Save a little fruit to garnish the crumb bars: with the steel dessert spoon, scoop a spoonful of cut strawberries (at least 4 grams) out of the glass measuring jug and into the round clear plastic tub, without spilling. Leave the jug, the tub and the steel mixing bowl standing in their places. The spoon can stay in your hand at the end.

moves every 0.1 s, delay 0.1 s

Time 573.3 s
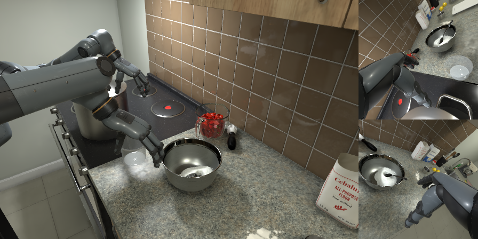C532 R470604373499600499598501481096t517487622i529606624m506607625r482607621e404540299 L450605469499600500402499520096t517513622i529394623m506393625r482393621e351597499

hold
R500497500 L500497500
R500491500e500491500 L500491500e500491500
R500483500e500482500 L500483500e500482500
R499477500e500478500 L499477499e500478500
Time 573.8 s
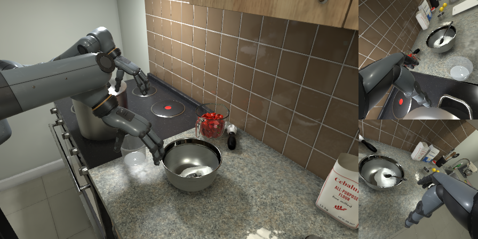C532 R470599373499600499598501481096t517487622i529606624m506607625r482607621e404536299 L450600469499600500402499520096t517513622i529394623m506393625r482393621e351593499

R499474500e499477500 L499473499e502478501
R499476499e499479500 L500476500e502479500
R500481499e500481499 L500481500e500480500
R500481500e500481500 L500481500e499480500
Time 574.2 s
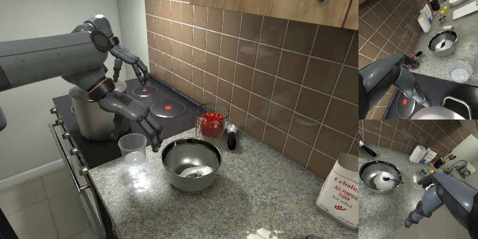C532 R470589372499600499598501481096t517487622i529606624m506607625r482607621e404526299 L450590469499600500402499520096t517513622i529394623m506393625r482393621e351584499

R500482500e500481501 L500481500e500481500
R500486500e501483501 L500486500e498483499
Re501490500 Le497490499
hold
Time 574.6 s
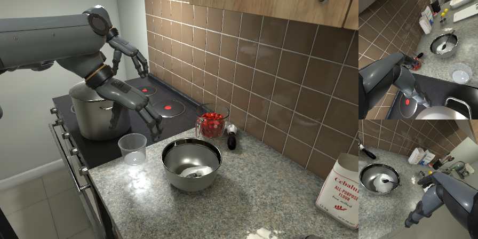C532 R470583372499600499598501481096t517487622i529606623m506607625r482607621e404519299 L450584469499600500402499520096t517513622i529394623m506393625r482393621e351577499

R500501500
hold
hold
hold
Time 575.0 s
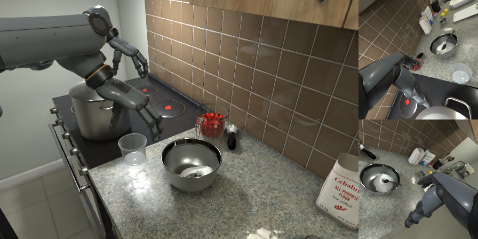C532 R470584373499600499598501481096t517487622i529606623m506607625r482607621e404520299 L450585469499600500402499520096t517513622i529394623m506393625r482393621e351577499

Lr500502501
Lr502525501
Lr505554485
Lr504559459
Lr502538447
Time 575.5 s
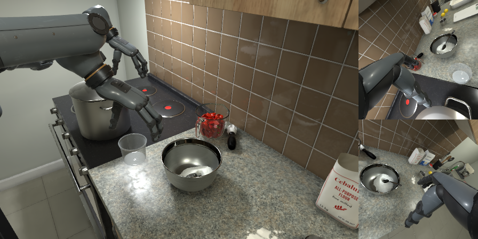C532 R470584373499600499598501481096t517487622i529606623m506607625r482607621e404520299 L450585469499600500402499520096t517513622i529394623m506393625r486436614e351577499

hold
hold
Lr500500496
R499500499 L500500498t500497501i500503501m500503500
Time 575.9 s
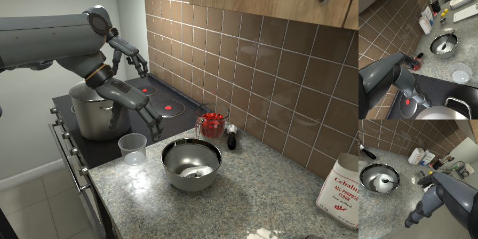C532 R470584373499600499598501481096t517487622i529606623m506607625r482607621e404520299 L450585469499600500402499520096t517513622i529394623m506393625r487460568e351577499

R498500495 L504502492502502500500t500492502i499508501m500509500
R496500489 L508505484505505500500t500488502i499511501m500512500
R493500480 L514508472508508501500t500490501i499512500m500512500
R490500472 L520511461511511501500t500489500i499511500m500512500
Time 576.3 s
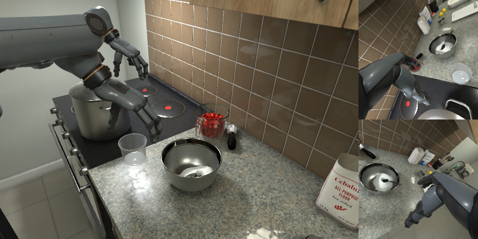C532 R469584370499600499598500481096t517487622i529606623m506607625r482607621e402519295 L452586464499600505403498525083t517503624i528404625m506403625r487460567e356573501

R487500465 L523512455513513501500t500491500i499511500m500512500
R486500463 L521512455512513501500t500490500i499512500m500512500
R489499471 L515510467509510501500t500490500i499511500m500512500
R492499482 L510506479505507500500t500491500i499512500m500512500
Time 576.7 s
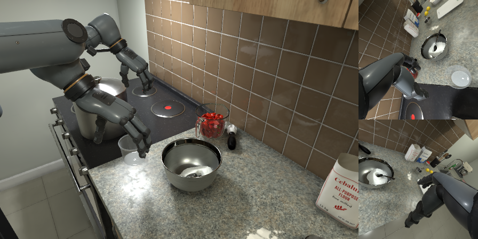C532 R463584355500600500598500481096t517487622i529606623m506607625r482607621e395518282 L461592447499597524409489541056t517491624i527419625m506418625r487460567e371554502

R494500488 L508505484503506500500t500491500i499512500m500512500
R495500489 L507505485503505500500t500491500i499513500m500512500
R495500487 L508505485504505500500t500490500i499506500m500505500e517476493
R494500482 L510505482505506501500t500489500i500505500m500505500e525507494
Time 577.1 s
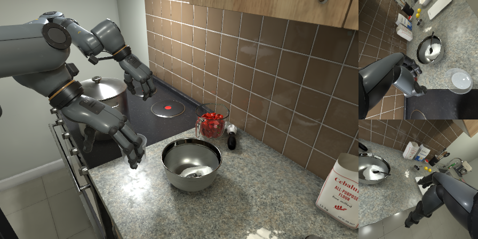C532 R460584349499600500598501481096t517487622i529606623m506607625r482607621e391518277 L464594440501595530413486547030t517480624i525434625m506434625r487460567e379541499

R492500477 L513506476506507502500t500497499i500503499m500503499e535536493
R490500475 L515508471507509502500t501489497i499508498m500509498r500500498e541545486
R489500472 L516510467509511502500t500496500i500501500m500501500r500500499
R487500466 L519511460510512503500t500493498i500502499m500502499
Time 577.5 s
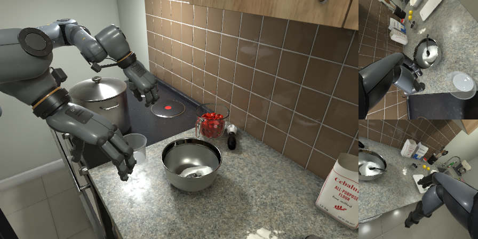C532 R456584340499600500598501481096t517487622i529606623m506607625r482607621e382519269 L470597430502592539420478555013t518470623i525441624m506440624r487460566e396558493

R485500460 L521511455511514504500t499503501i500497501m500497501r500500501
R484500458 L520511453512515505500t499501501
R484500459 L520512453512515505500
R484500461 L520512456511514505500i500499500
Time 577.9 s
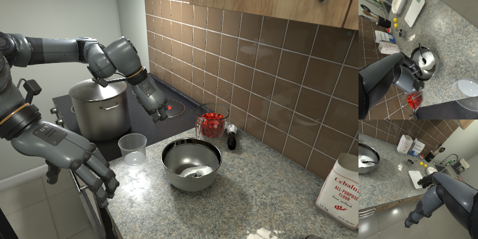C532 R450584323499600500598501481096t517487622i529606623m506607625r482607621e366521259 L479602410506584554435462566015t517470624i525438625m506438624r487460567e417567473

R485499464 L520512458510514505500
R486499468499500500500 L520513459510515506500
R489500474 L520513459510515507500
R493500481 L520514459509514507500
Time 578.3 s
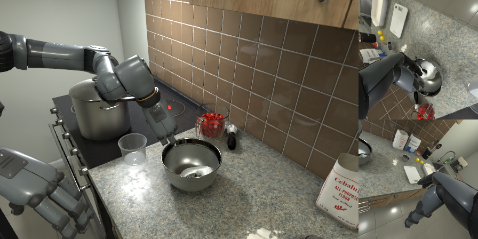C532 R443584308500600499598500481096t517487622i529606623m506607625r482607621e351523254 L488607392512574566454445570015t516469624i525438625m506437624r487460567e429567451

R496500489 L520514459509514507500
R499500496 L520514460509515508500
L519514464508514508500
L516517473507513508500
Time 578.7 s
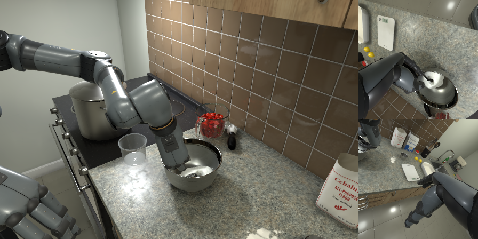C532 R442584304499600499598500481096t517487622i529606623m506607625r482607621e348523254 L497612375519565574476430568015t516469624i525437625m506437624r487460567e433564424

L512520485506512508500
L508523499505510507500
L505525509504509506500
L504526513504509506500
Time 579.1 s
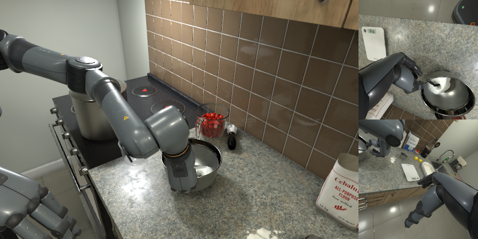C532 R442584303499600499598500481096t517487622i529606623m506607625r482607621e348523254 L502620370524559577495422562015t516469624i525437625m506437624r487460567e430565410

L504522512504507505500
L503515508502505503500
L501508504501503502500
L500504502
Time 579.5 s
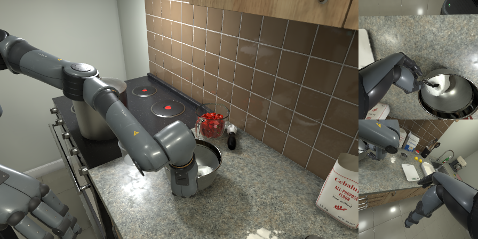C532 R442584304499600499598501481096t517487622i529606623m506607625r482607621e348523254 L503628374527557577507419558015t516469624i525437625m506437624r487460567e429567406

hold
hold
hold
L501501502
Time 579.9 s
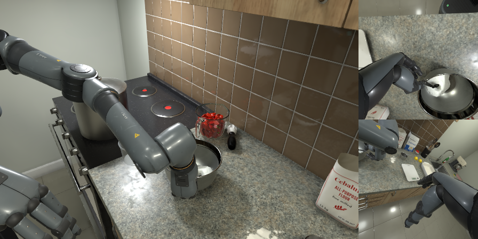C532 R442584304499600499598500481096t517487622i529606623m506607625r482607621e348523254 L503629374528557577507419558015t516469624i525437625m506437624r487460567e428567406

L502503505
L504505508501500499500
L505506510
L504504511499500501500
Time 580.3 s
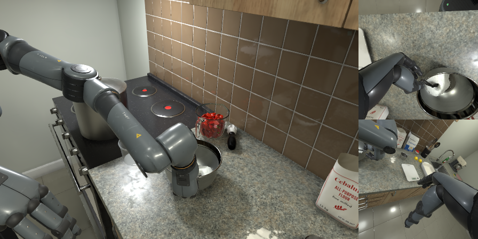C532 R442584304499600499598500481096t517487622i529606623m506607625r482607621e348523254 L505631377528556578507418557015t516469624i525437625m506437624r487460567e428568407

L504499511496500501500
L504494510494500502500
L504491511493500503500
L504492512492500503500
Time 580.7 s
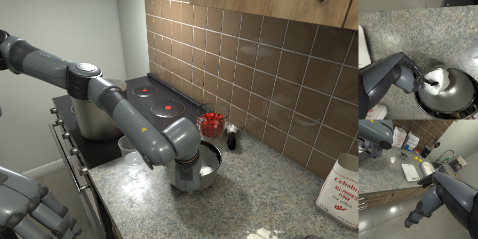C532 R442584304499600499598501481096t517487622i529606623m506607625r482607621e348523254 L507630381526562574509422562015t516469624i525437625m506437624r487460567e431567414

L504495513492500502500
L504498513494500502500
L504502512496500502500
L503504509497500501500
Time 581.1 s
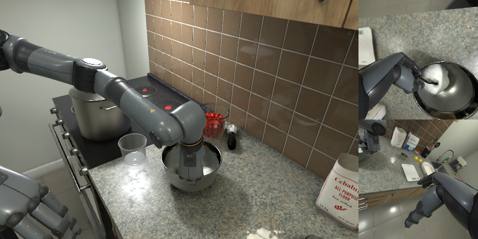C532 R442584304499600499598500481096t517487622i529606623m506607625r482607621e348523254 L508629386524570567512429570015t516469624i525437625m506437624r487460567e432567421

L502504506
L501502503
hold
hold
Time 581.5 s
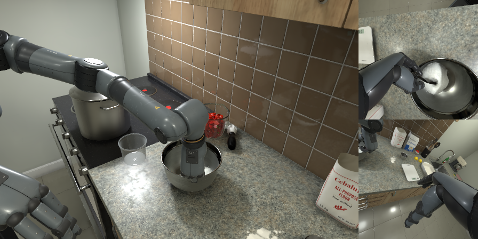C532 R442584304499600499598500481096t517487622i529606623m506607625r482607621e348523254 L509630388524571566512431571015t516469624i525437625m506437624r487460567e432568423

hold
L500500500
hold
hold
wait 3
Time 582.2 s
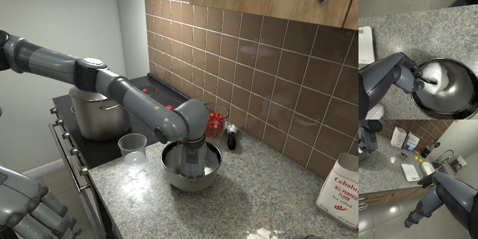C532 R442584304499600499598500481096t517487622i529606623m506607625r482607621e348523254 L509630388524571566512430571015t516469624i525437625m506438624r487460567e432568422

hold
hold
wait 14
Lm500499501
hold
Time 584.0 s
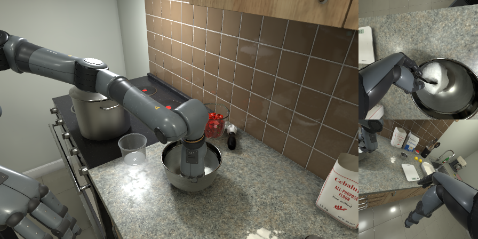C532 R442584304499600499598500481096t517487622i529606623m506607625r482607621e348523254 L509630388524571566512430571015t516469624i525437625m506438624r487460567e432568422

hold
hold
hold
hold
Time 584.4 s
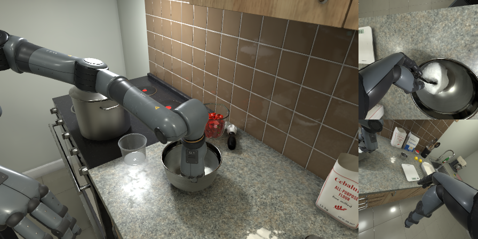C532 R442584304499600499598500481096t517487622i529606623m506607625r482607621e348523254 L509630388524571566512430571016t516469624i525437625m506437625r487460567e432568422

hold
Lt500496500i500503500m500504500
Lt500494500i500505500m500506500
Lt500494500m500507499
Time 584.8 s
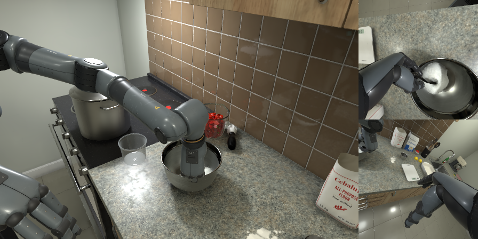C532 R442584304499600499598500481096t517487622i529606623m506607625r482607621e348523254 L509630388524571566512430571010t516466624i525440625m506440625r487460567e432568422

Lt500494500i500505500m500507499
Lt500494500i500505500m500506500
Lt500495500i499505500m500504500
Lt501496498i500502499m500501499
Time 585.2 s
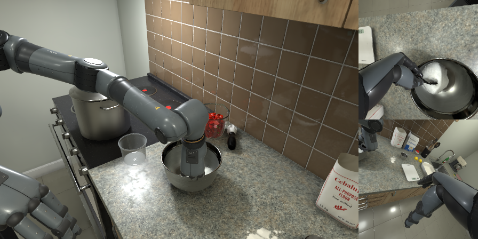C532 R442584304499600499598500481096t517487622i529606623m506607625r482607621e348523254 L509630389524571566512430571000t516460624i524445625m506448625r487460567e432568422

Lt502485494i499507497m500506496r500500498
Lt504473487i499513494m500511493r500500497
Lt505469484i499517492m500514492r500500497
Lt505474487i499516493m500511494r500500497
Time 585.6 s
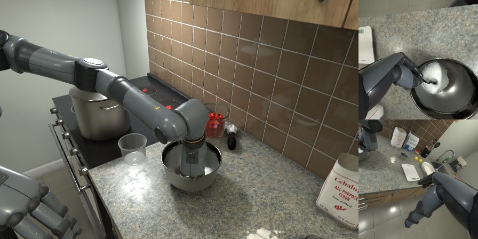C532 R442584304499600499598501481096t517487622i529606623m506607625r482607621e348523254 L509630388524571566512430571000t516456622i524445625m506451623r487460564e432568422

Lt504482492i499513495m500507496r500500497
Lt503489496i499509497m500503499r500500497
Lr500500497
Lr500500497
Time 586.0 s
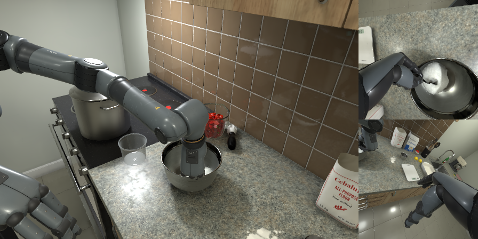C532 R442584304499600499598500481096t517487622i529606623m506607625r482607621e348523254 L509630388524571566512430571000t516457623i524445625m506450623r487460560e432568422

hold
Li499510496r500499498
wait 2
Lr500499499
hold
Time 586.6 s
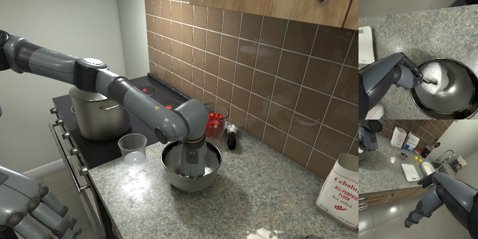C532 R442584304499600499598500481096t517487622i529606623m506607625r482607621e348523254 L509630388524571566512430571000t516457623i524445625m506450623r487459558e432568422

hold
L499496500
L499490499
L499482497e503490503
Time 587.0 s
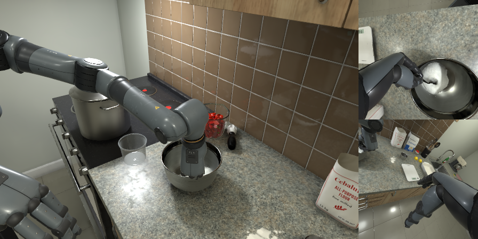C532 R442584304499600499598501481096t517487622i529606623m506607625r482607621e348523254 L509629388524571566512430571000t516457623i524445625m506451623r487458557e432567423

L499476497e504486504
L498471498502500499500
L498467501504501498500
L499464507507502497500t503486495i499511496m500505497r500499499
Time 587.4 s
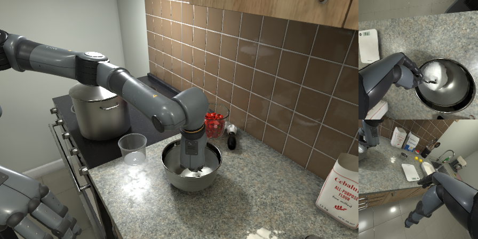C532 R442584304499600499598501481096t517487622i529606623m506607625r482607621e348523254 L508618387525570567511429569000t516457623i524445625m506451623r487458557e433561426

L500465514509503497500t503483493i499512495m500507496
L503471525510504496500t504479491i499514494m500508495r500499500
L507477536510505495500t504476489i499515493m500509495
L509487545508505496500t505474487i499517492m500510494
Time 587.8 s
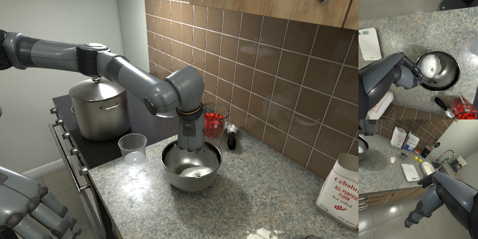C532 R442584303499600499598501481096t517487622i529606623m506607625r482607621e348523254 L510604396533559574510420559000t516457623i524445625m506451623r486457556e434557433

L510495549506505497500t505471485i499518491m500511493
L511500551505504498500t505474487i499517492m500510494
L512503551504504498500t504482492i499514494m500506496r500500499e493496530
Re500497501 L512503550503505498500t503489496i499510496m500503499e492497530
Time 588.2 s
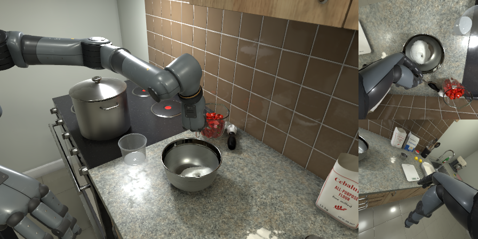C532 R442584304499600499598501481096t517487622i529606623m506607625r482607621e348524254 L515601417541551576511415551000t516456623i524445624m506452622r486457557e432556447

L511504548502505498500e492501526
L511505544501503499500e493501519
L510507539499502501500e495500513
L510507532497502502500
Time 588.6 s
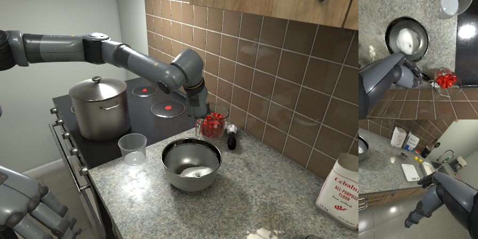C532 R442584304499600499598500481096t517487622i529606623m506607625r482607621e348523254 L520604437546548575512413549000t516457623i524445625m506451623r486457556e429556456

L509508525496501502500
L507506518497501502500
L504504512498501501500
L502501505
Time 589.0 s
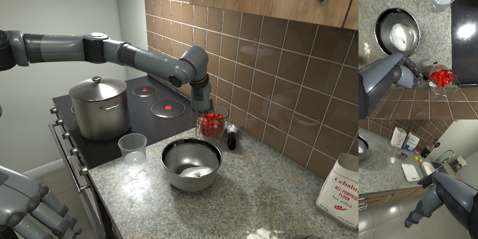C532 R442584304499600499598501481096t517487622i529606623m506607625r482607621e348523254 L524607447545553571516416552000t516458623i524445625m506451623r486457556e428556457

hold
hold
hold
hold
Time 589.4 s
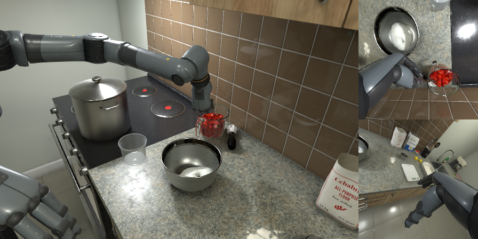C532 R442584304499600499598500481096t517487622i529606623m506607625r482607621e348523254 L524607448545554571516417553000t516458623i524445625m506451623r486457556e428556457

L501503502501501500500
L502507503502501501500
L502511503502501501500
L502511502502502501500
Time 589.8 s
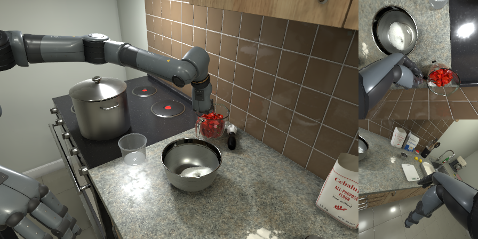C532 R442584304499600499598500481096t517487622i529606623m506607625r482607621e348523254 L525609449546553571517416551000t516458623i524445625m506451623r486457556e429558456

L501511501
L500509500500500500500
L500509500
L500509500499499499500
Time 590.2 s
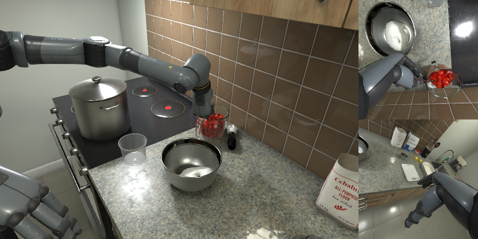C532 R442584304499600499598501481096t517487622i529606623m506607625r482607621e348523254 L526614449546553571519416550000t516458623i524445625m506451623r486457556e429560455

L501509501498495497500
L503507501496491496500
L505507501495488495500
L506507501494486493500
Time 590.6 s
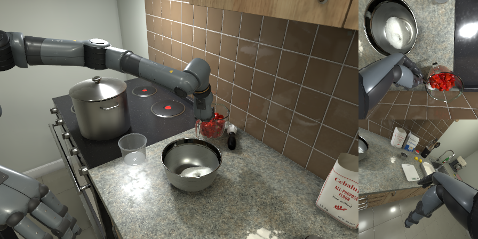C532 R442584304499600499598500481096t517487622i529606623m506607625r482607621e348523254 L527617450542554573510417555000t516458623i524445625m506451623r486457556e429562453

L506508502495485492500
L506508504496485491500
L506510504498485490500
L507510505500486489500
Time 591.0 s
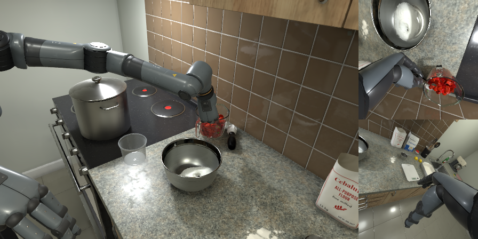C532 R442584304499600499598500481096t517487622i529606623m506607625r482607621e348523254 L529621451531554578486421560000t516457623i524445625m506451623r486457556e429564450

L507511505502488490500t503486495i499511496m500504498r500500501
L506511505504490492500
L505510506506492493500t502488496
L505510507508494493500m500503498
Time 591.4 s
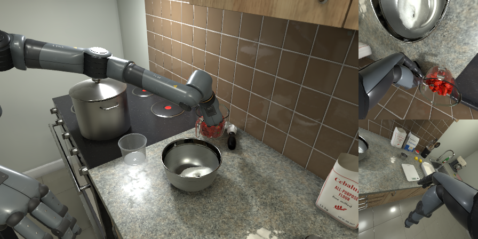C532 R442584304499600499598500481096t517487622i529606623m506607625r482607621e348523254 L531625453524547585465423553000t516457623i524445625m506451623r486457556e430568445

L504511507510497494500t503487495m500504497
L503510507512499495500t503483493i499513494m500506496
L501508504513500496500t503484494i499512495m500505497
L500506500513500496500t502488496i499510496m500503499
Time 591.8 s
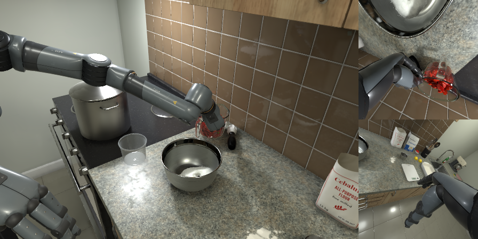C532 R442584304499600499598500481096t517487622i529606623m506607625r482607621e348523254 L533628455524531592456419539000t516457623i524445625m506452622r486457557e430572439

L500505498513500495500t503485494i499512495m500504498
L500504496513501495500t503481492i499513494m500506496
L499502496513501495500t504480491i499514494m500507496
L499499496513500495500t504479491i499515494
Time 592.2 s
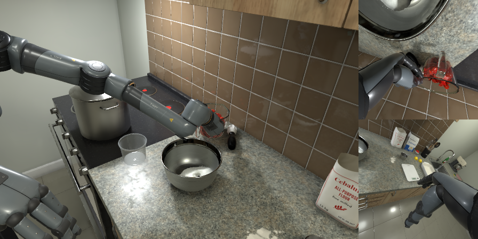C532 R442584304499600499598500481096t517487622i529606623m506607625r482607621e348523254 L533629454526511596450416523000t516457623i524446624m506452622r486457557e429576433

L497496495513500496500
L495493492511500496500
L493491491508500497500
L492488492505500498500
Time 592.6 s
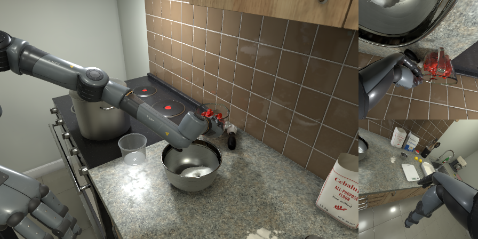C532 R442584304499600499598501481096t517487622i529606623m506607625r482607621e348523254 L531627452526493596445417509000t516457623i524446625m506452622r486457557e428578431

L491487492e503488521
L490487492502500500500t504476489i499516492m500508495
L489488491504500499500t505473487i499518491m500510494
L489490490506499498500t505471485i498519490m500511493
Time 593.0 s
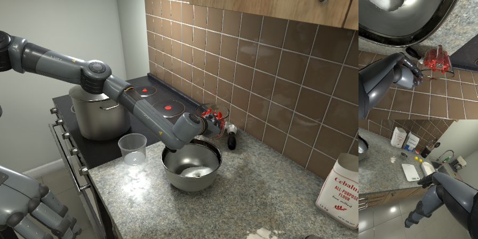C532 R442584304499600499598501481096t517487622i529606623m506607625r482607621e348523254 L527621448526488596444418506000t516457623i524446624m506452622r486457557e429574440

L491494491506499498500
L493496493505500498500t505474488i499518492m500509495
L496498497503500499500t504480492i499515494m500506497r500500499
hold
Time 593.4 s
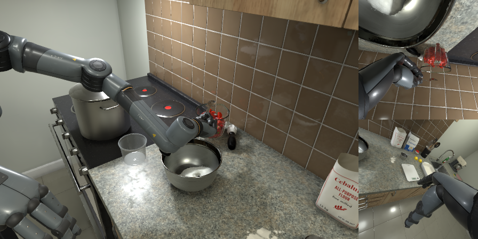C532 R442584304499600499598501481096t517487622i529606623m506607625r482607621e348523254 L524619444526480595441419500000t516457623i524446624m506453622r486457557e429574440

Lt503483493i499514494m500505497
Lt504481492
Lt504480491i499515493m500506496
L499497501497501501500t504479491m500507496r500500501
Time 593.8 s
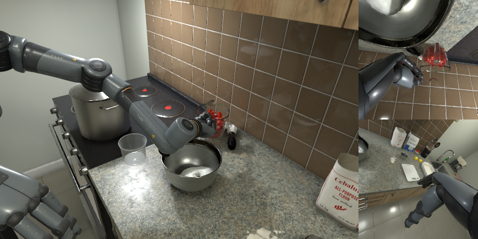C532 R442584304499600499598500481096t517487622i529606623m506607625r482607621e348523254 L524619444526480595441419499000t516457623i524446625m506453622r486457556e429574440

L497494502494502502500t503486495i499512495m500504498
L495490505489503504500
L493487506485504506500t503487496i499511496m500503499
L493484507483504507500t503483494i499513495m500505498
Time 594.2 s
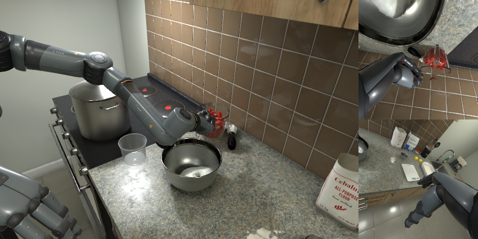C532 R442584304499600499598501481096t517487622i529606623m506607625r482607621e348523254 L522616446531497595447417514000t516458624i524446625m506453623r486457557e428569452

L493484507483504507500t503480492i499515494m500506496
L493484507483504506500t504477490i499516493m500508495
L493484506482505507500t505474487i499518491m500509494
L493484507482505507500t505471486i498519491m500510494
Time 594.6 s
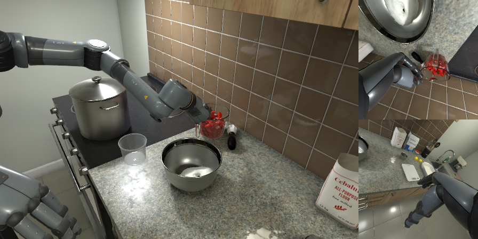C532 R442584304499600499598501481096t517487622i529606623m506607625r482607621e348523254 L519610449536525590458418539000t516457624i524446625m506453622r486457557e423562465

L493485508483504507500t505470485i498520490m500510493
L494488508483504507500m500510493
L496493508484504506500
L499501508487502505500
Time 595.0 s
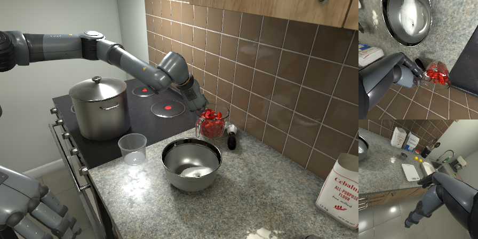C532 R442584304499600499598501481096t517487622i529606623m506607625r482607621e348523254 L516606452538550578469427561000t516457623i524446625m506454622r486457557e418557474

L501509507491501504500t505473487i498519491m500509495e497498504
L502512505495500503500t504480491i499516493m500505497r500500499e498501501
L501512503t503488495i499512495m500502499e499502500
L501512501499500500500
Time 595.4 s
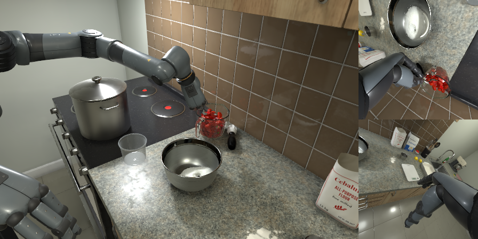C532 R442584304499600499598501481096t517487622i529606623m506607625r482607621e348523254 L517611454535558573473431567000t516458623i524446625m506454622r486457556e417557475

L501512501
L500513501t502486495
L501513502501500499500
L502513503503500499500
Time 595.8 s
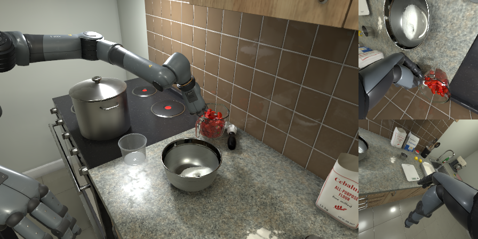C532 R442584304499600499598500481096t517487622i529606623m506607625r482607621e348523254 L517616454536558573472432568000t516458623i524446625m506453622r486457556e417560474

L502513503503500499500
L503513503504500498500
L503513504506500497500
L504513505507500496500
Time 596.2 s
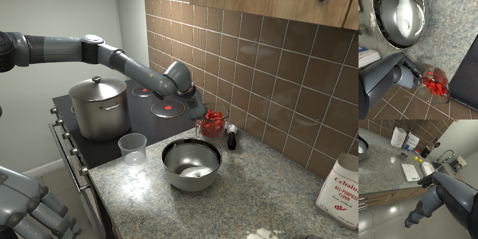C532 R442584304499600499598500481096t517487622i529606623m506607625r482607621e348523254 L519622456537552577470428563000t516458623i524446625m506453622r486457556e418563473

L504513506508500496500
L504513506508500496500
L505511507508500496500
L506511508509500495500
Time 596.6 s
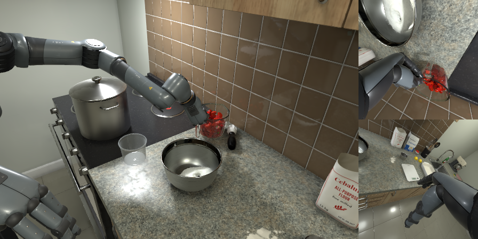C532 R442584304499600499598500481096t517487622i529606623m506607625r482607621e348523254 L521627458540540582465423554000t516458623i524446625m506453622r486457556e419566470

L505510508510500495500
L503508506510500495500t503484494i499512495m500504498r500500501
L503506505511500494500t503481493i499514494m500505497
L501504502512501494500t504478491i499515493m500507496
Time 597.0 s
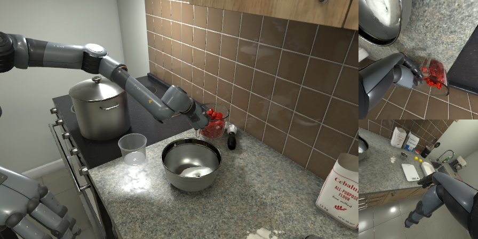C532 R442584304499600499598500481096t517487622i529606623m506607625r482607621e348523254 L522629461543524587459419542000t516458624i524446625m506454622r486457556e420570467

L499503500512501494500t504475489i499517492m500508495
L498501499512500493500t505472486i498519491m500509494
L498499497512500494500t505469484i498520490m500510493
L497497494511500495500t504475489i499517492m500507496r500500499
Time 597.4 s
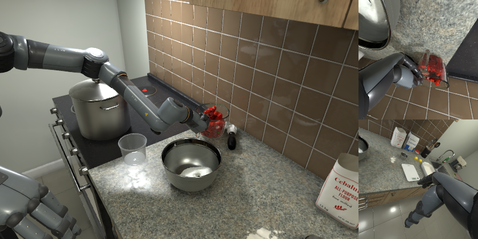C532 R442584304499600499598501481096t517487622i529606623m506607625r482607621e348523254 L522629460545504589452417528000t516457623i524446625m506455622r486457557e420573465

L497494491510500495500t504479491i499516493m500505497
L496492489507500496500
L496489488505500497500
L497487488t504477490m500506496r500500501
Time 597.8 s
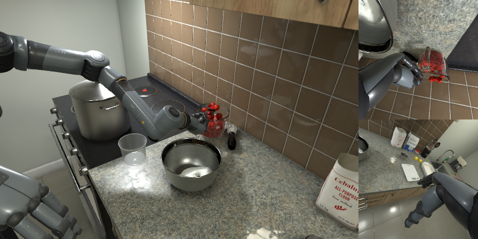C532 R442584304499600499598500481096t517487622i529606623m506607625r482607621e348523254 L520625456545492589447418519000t516458623i524446625m506454622r486457556e421574463

L498487489503500499500t504474488i499518491m500508495
L497487489505499498500t505471486i498520490m500509494
L497489488506500497500t505472487i498519491m500508495
L497492490506500497500t504479491i499516493m500505497r500500499e504498494
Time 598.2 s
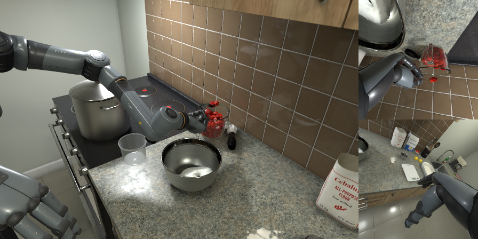C532 R442584304499600499598501481096t517487622i529606623m506607625r482607621e348523254 L519620451544485588444418514000t516457623i524446624m506455622r486457557e422574461

L497496493505500497500
L498498496503500498500
Lt503479491
hold
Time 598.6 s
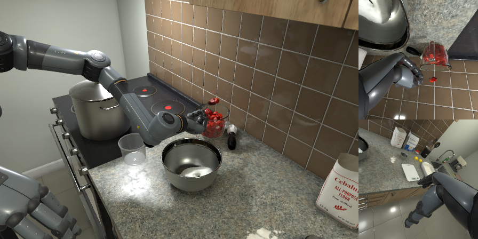C532 R442584304499600499598501481096t517487622i529606623m506607625r482607621e348523254 L518618449544480587442419510000t516458623i524446625m506454622r486457556e423573460

hold
hold
hold
hold
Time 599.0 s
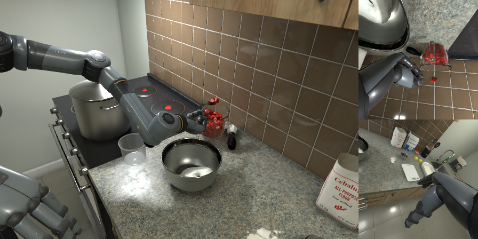C532 R442584304499600499598501481096t517487622i529606623m506607625r482607621e348523254 L518618449544480587442419510000t516458623i524446625m506454622r486457556e423573460

hold
L500499500500500498500
L500498500500499495500
L499498500499499491500
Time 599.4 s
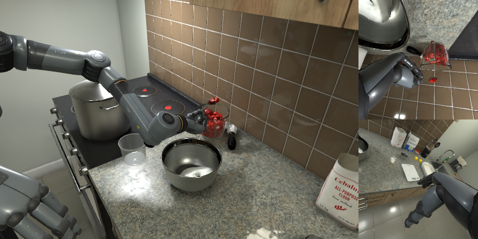C532 R442584304499600499598500481096t517487622i529606623m506607625r482607621e348523254 L518618449543478588439421510000t516458623i524446625m506454622r486457556e423574460

L499497500499500489500
L499496500499499488500
L499496500499499487500
L499497499499500490500
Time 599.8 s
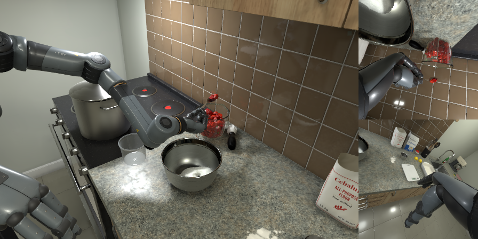C532 R442584304499600499598500481096t517487622i529606623m506607625r482607621e348523254 L518616448538473589426434511000t516458623i524446625m506454622r486457556e422575459

L499498499499500494500
L499499500500500497500
hold
hold
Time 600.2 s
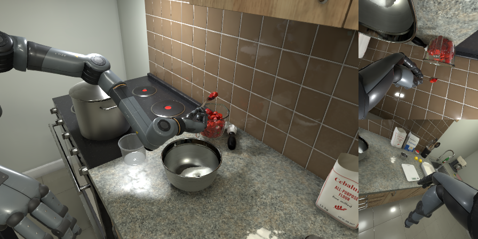C532 R442584304499600499598501481096t517487622i529606623m506607625r482607621e348523254 L518616448536472589422438512000t516458623i524446625m506454622r486457556e422576460

hold
Le505492498
L500499499e508484497
Lt503478490i499517492m500506496r500500501e510480495
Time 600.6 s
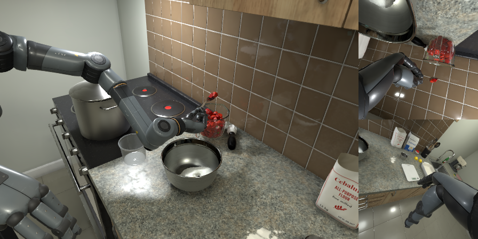C532 R442584304499600499598500481096t517487622i529606623m506607625r482607621e348523254 L518616448536472589422438512000t516458623i524446625m506454622r486457556e424573459

L500500499t503479492i499516493m500505497e510478494
Lt503478490i499517492m500506496e510477492
L500500499t504474488i498519491m500508495e510478490
Lt505471486i498520490m500509494e509478489
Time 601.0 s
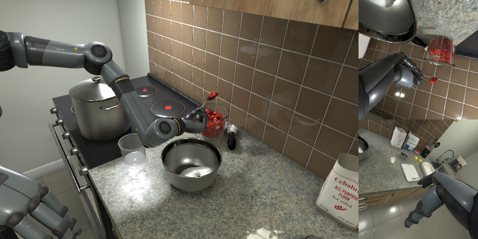C532 R442584304499600499598500481096t517487622i529606623m506607625r482607621e348523254 L518616448536471589422438512000t516457623i524446625m506454622r486457557e428563456

Lt505470485i498521490m500510494e509478487
L500499499e508477485
L500500499499500500500e507480485
Le507481483
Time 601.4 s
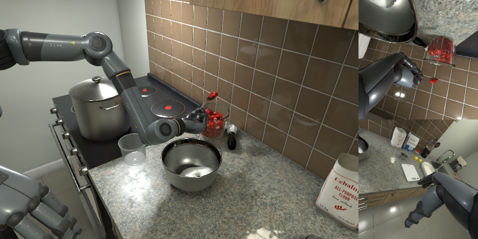C532 R442584304499600499598500481096t517487622i529606623m506607625r482607621e348523254 L518616448536472589422438512000t516457623i524446625m506455622r486457557e431554449

hold
Lt504473488i498520491m500508495
Lt504475489i498519491m500507496
Lt503480492i499517493m500505497
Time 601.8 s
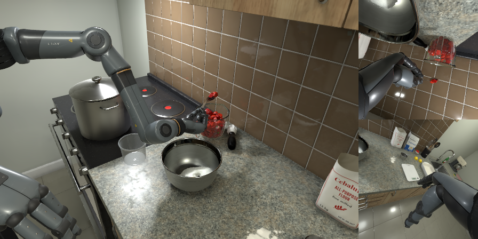C532 R442584304499600499598501481096t517487622i529606623m506607625r482607621e348523254 L518616448536472589422438512000t516457624i524446625m506455622r486457557e432551447

Lt503479491
L499499499
L497499498
L495498497500499500500
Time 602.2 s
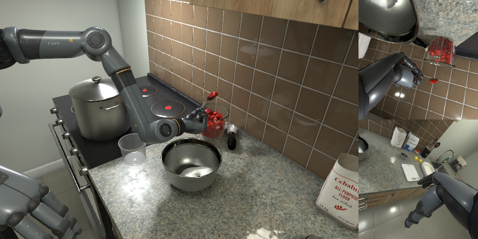C532 R442584304499600499598501481096t517487622i529606623m506607625r482607621e348523254 L517616448536472589422438512000t516458624i524446625m506455622r486457557e432551447

L492498494500498500500
L489498490500496500500
L484498485500495500500
L480498482500494500500
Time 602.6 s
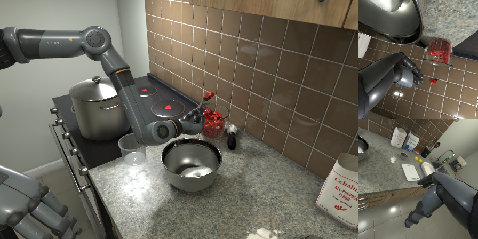C532 R442584304499600499598501481096t517487622i529606623m506607625r482607621e348523254 L512615444531473591422438508000t516458624i524446625m506455622r486457557e432550446

L479499479500492499500
L477500478500491500500t504476489i499518491m500507496
L476500478500491500500t504473487i498520490m500508495
L477500478500491500500t505470485i498521489m500509494
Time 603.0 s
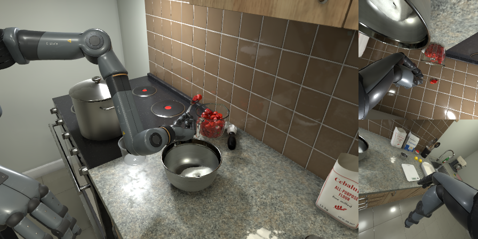C532 R442584304499600499598501481096t517487622i529606623m506607625r482607621e348523254 L502615435520473594421439499000t516458624i524446625m506455622r486457557e433552441

L477500478500491500500
L476500479500491500500t505470485m500510494
L476501479500492500500
L476502479500492500500e501507485
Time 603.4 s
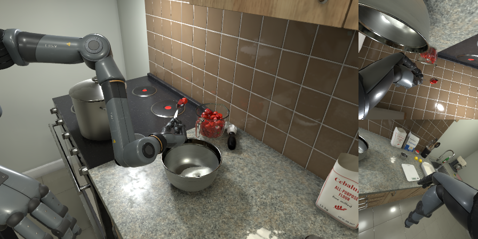C532 R442584304499600499598501481096t517487622i529606623m506607625r482607621e348523254 L491615426508473596422438490000t516457624i524446625m506455622r486457557e434555436

L475503480500493500500t504473488i498520491m500508495e501503484
L475504481500494500500t504478490i499518492m500506496e501498482
L475505481500494500500t504474488i498519490m500507495e501492476
L474505481499494500500t505471486i498521489m500509494e501486470
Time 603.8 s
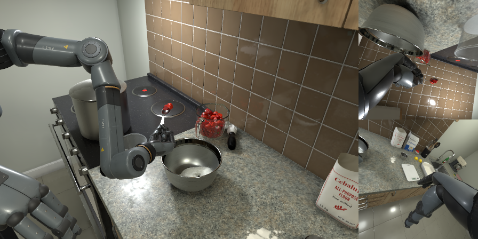C532 R442584304499600499598501481096t517487622i529606623m506607625r482607621e348523254 L480617418499473596423438482000t516458624i524446625m506455622r486457557e434555427

L474504481499494500500t505469485e499485471
L474504481499495500500e498489473
L474505481499495500500t505470485i498522489e497493474
L475506482498494500500e496494475
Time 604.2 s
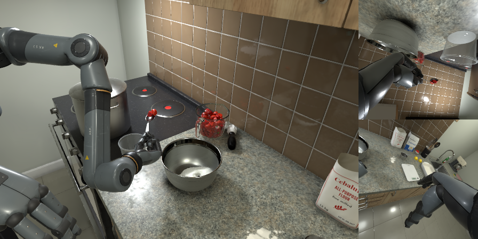C532 R442584304499600499598501481096t517487622i529606623m506607625r482607621e348523254 L468619410492475596425438477000t516457624i524446625m506455622r486457557e433550415

L478507484498495500500e496498480
L481508486497496500500e497501484
L483511488496496500500t504474488i498520490m500508495e497502486
L486513490496496500500t504478491i499518492m500506497e495499485
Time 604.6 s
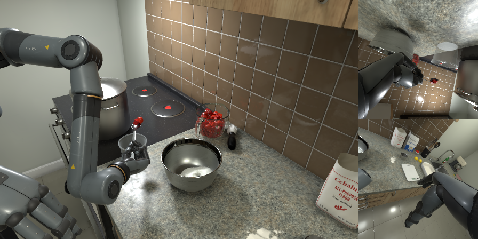C532 R442584304499600499598500481096t517487622i529606623m506607625r482607621e348523254 L459623403485479597426437475000t516457624i524446625m506455622r486457557e432549408

L488513492496497500500t503479491i499517492m500505497e495497486
L491511494496498499500t503478490i499518492m500506496e496498487
L493508496t503479491i499517492m500505496e497499493
L496504498498499500500t503477490i499518492m500506496
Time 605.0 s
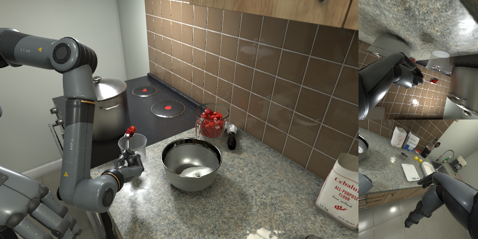C532 R442584304499600499598501481096t517487622i529606623m506607625r482607621e348523254 L455628401482483597426437476000t516458624i524446625m506455622r486457557e430549402

Lt503479491m500505497
hold
hold
hold
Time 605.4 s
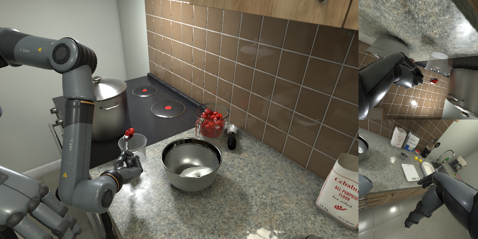C532 R442584304499600499598501481096t517487622i529606623m506607625r482607621e348523254 L454628401482485597427436476000t516458624i524446625m506455622r486457557e430549402

L500499500498500500500
L500499502496500500500
L501499504492500501500
L501499506488501501500
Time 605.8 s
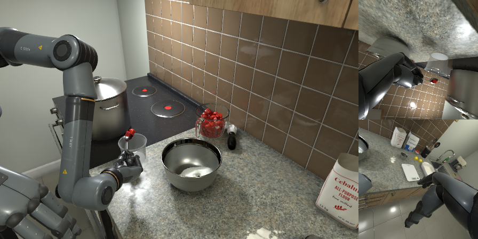C532 R442584304499600499598501481096t517487622i529606623m506607625r482607621e348523254 L454628401482491598427434480000t516458624i524446625m506455622r486457557e431546405

L501498508487501501500t503477490m500506496
L501497508486501501500t503479492m500506497
L500496508486501502500
L500495509486501503500
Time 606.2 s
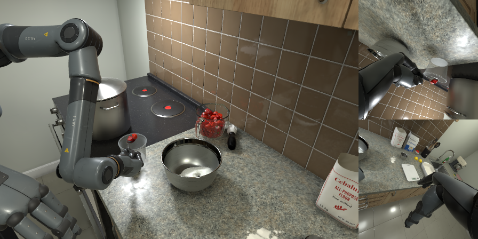C532 R442584304499600499598501481096t517487622i529606623m506607625r482607621e348523254 L455628405484511598429430496000t516458624i524446625m506455622r486457557e433537416

L500495510486502503500e499478530
L500494510485502503500e497478531
L499494511485503504500
L499494511486503504500t504475489i498519491m500507495
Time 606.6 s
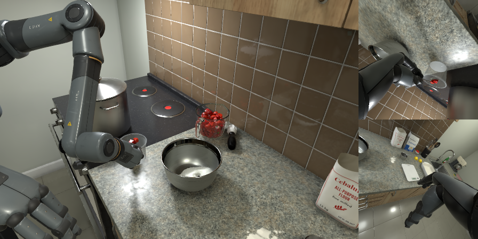C532 R442584304499600499598501481096t517487622i529606623m506607625r482607621e348523254 L455627409486532594433427515000t516458624i524446625m506455622r486457557e432528430

L500493511486504504500t503479491i499517492m500505496
L500492510486504504500
L499491511486503503500
L499490512486502502500t503482493i499516493m500504498
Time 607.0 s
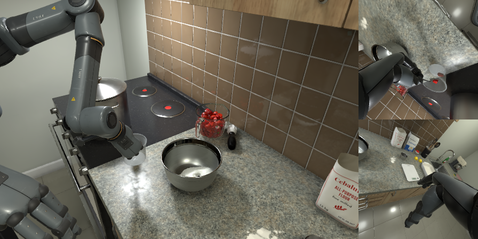C532 R442584304499600499598501481096t517487622i529606623m506607625r482607621e348523254 L454624413488550586439428534000t516458624i524446625m506455622r486457557e427523447

L499490512486501500500t503481492i499517492m500505497
L499489511488501499500t502484494i499515494m500503499
L499489507491500499500t502487495i499513495m500502499
L500490503495500499500e490494511
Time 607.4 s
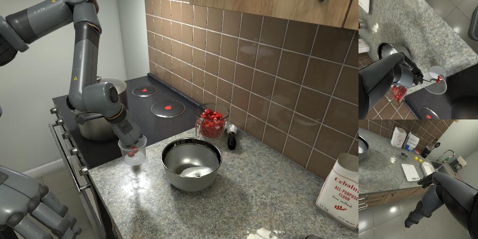C532 R442584304499600499598500481096t517487622i529606623m506607625r482607621e348523254 L454620417490565575440436547000t516458624i524446625m506454622r486457557e420520462

L501488498499500500500t502486495
L500485494503499501500t502484494i499513494m500503498
L500480491506499501500t502486495i499512495m500502499
L501477489508500501500
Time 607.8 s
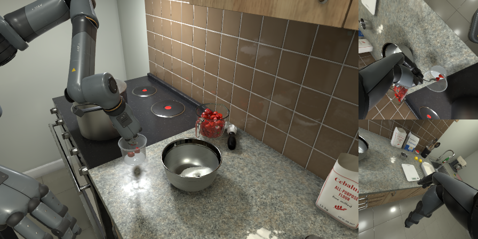C532 R442584304499600499598501481096t517487622i529606623m506607625r482607621e348523254 L454614415489563577439435545000t516458624i524446625m506455622r486457557e419516461

L501475488508500501500t502484494i499513494m500503498
L500476488508500501500t502485495i499512495m500502499
L500481491507500501500t502486495
L500488494504500501500t502484494i499513494m500503498
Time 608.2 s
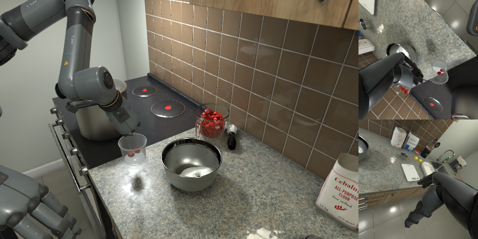C532 R442584304499600499598500481096t517487622i529606623m506607625r482607621e348523254 L454604411489554583440429538000t516458624i524446625m506454622r486457557e420512453

L500494497502500500500t502486495i499513495m500502499
hold
Lt502484494m500503498
Lt502486495m500502499
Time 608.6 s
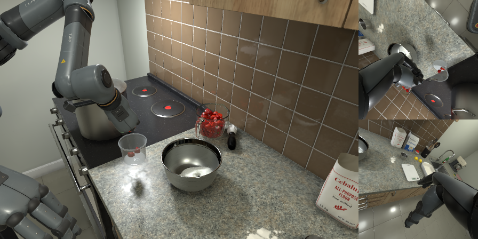C532 R442584304499600499598500481096t517487622i529606623m506607625r482607621e348523254 L455602410489553584440429536000t516458624i524446625m506454622r486457557e421512452

L500500500
hold
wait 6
Lt503487495m500501499
hold
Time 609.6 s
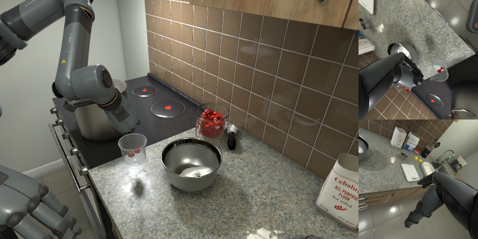C532 R442584304499600499598500481096t517487622i529606623m506607625r482607621e348523254 L455602410489552584440429536000t516458624i524446625m506454622r486457557e421512452

hold
Li499512495
Lt503487495
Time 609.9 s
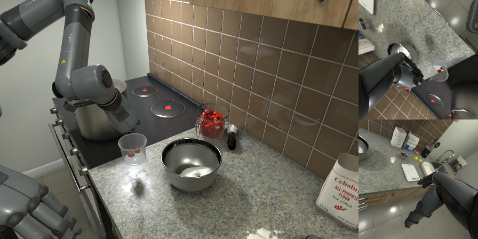C532 R442584304499600499598500481096t517487622i529606623m506607625r482607621e348523254 L455602410489552584440429536000t517459624i524446625m506454622r486457557e421512452

Lm500500499
Lt503488494
hold
Lm500500501
hold
Lt504488495
Lm500499500
hold
Lt503488495
Lm500498501
hold
Lt504489495
hold
hold
hold
hold
hold
hold
hold
Lm500498501
hold
hold
hold
Li499510496
hold
hold
hold
hold
hold
hold
hold
Lt503489496
hold
hold
hold
Lt503489495
hold
hold
Lm500498501
Lt503490496
hold
hold
hold
hold
hold
hold
hold
hold
hold
Lt502489496
hold
hold
Lt503489496
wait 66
Lm500500501
hold
hold
Lm500499500
done
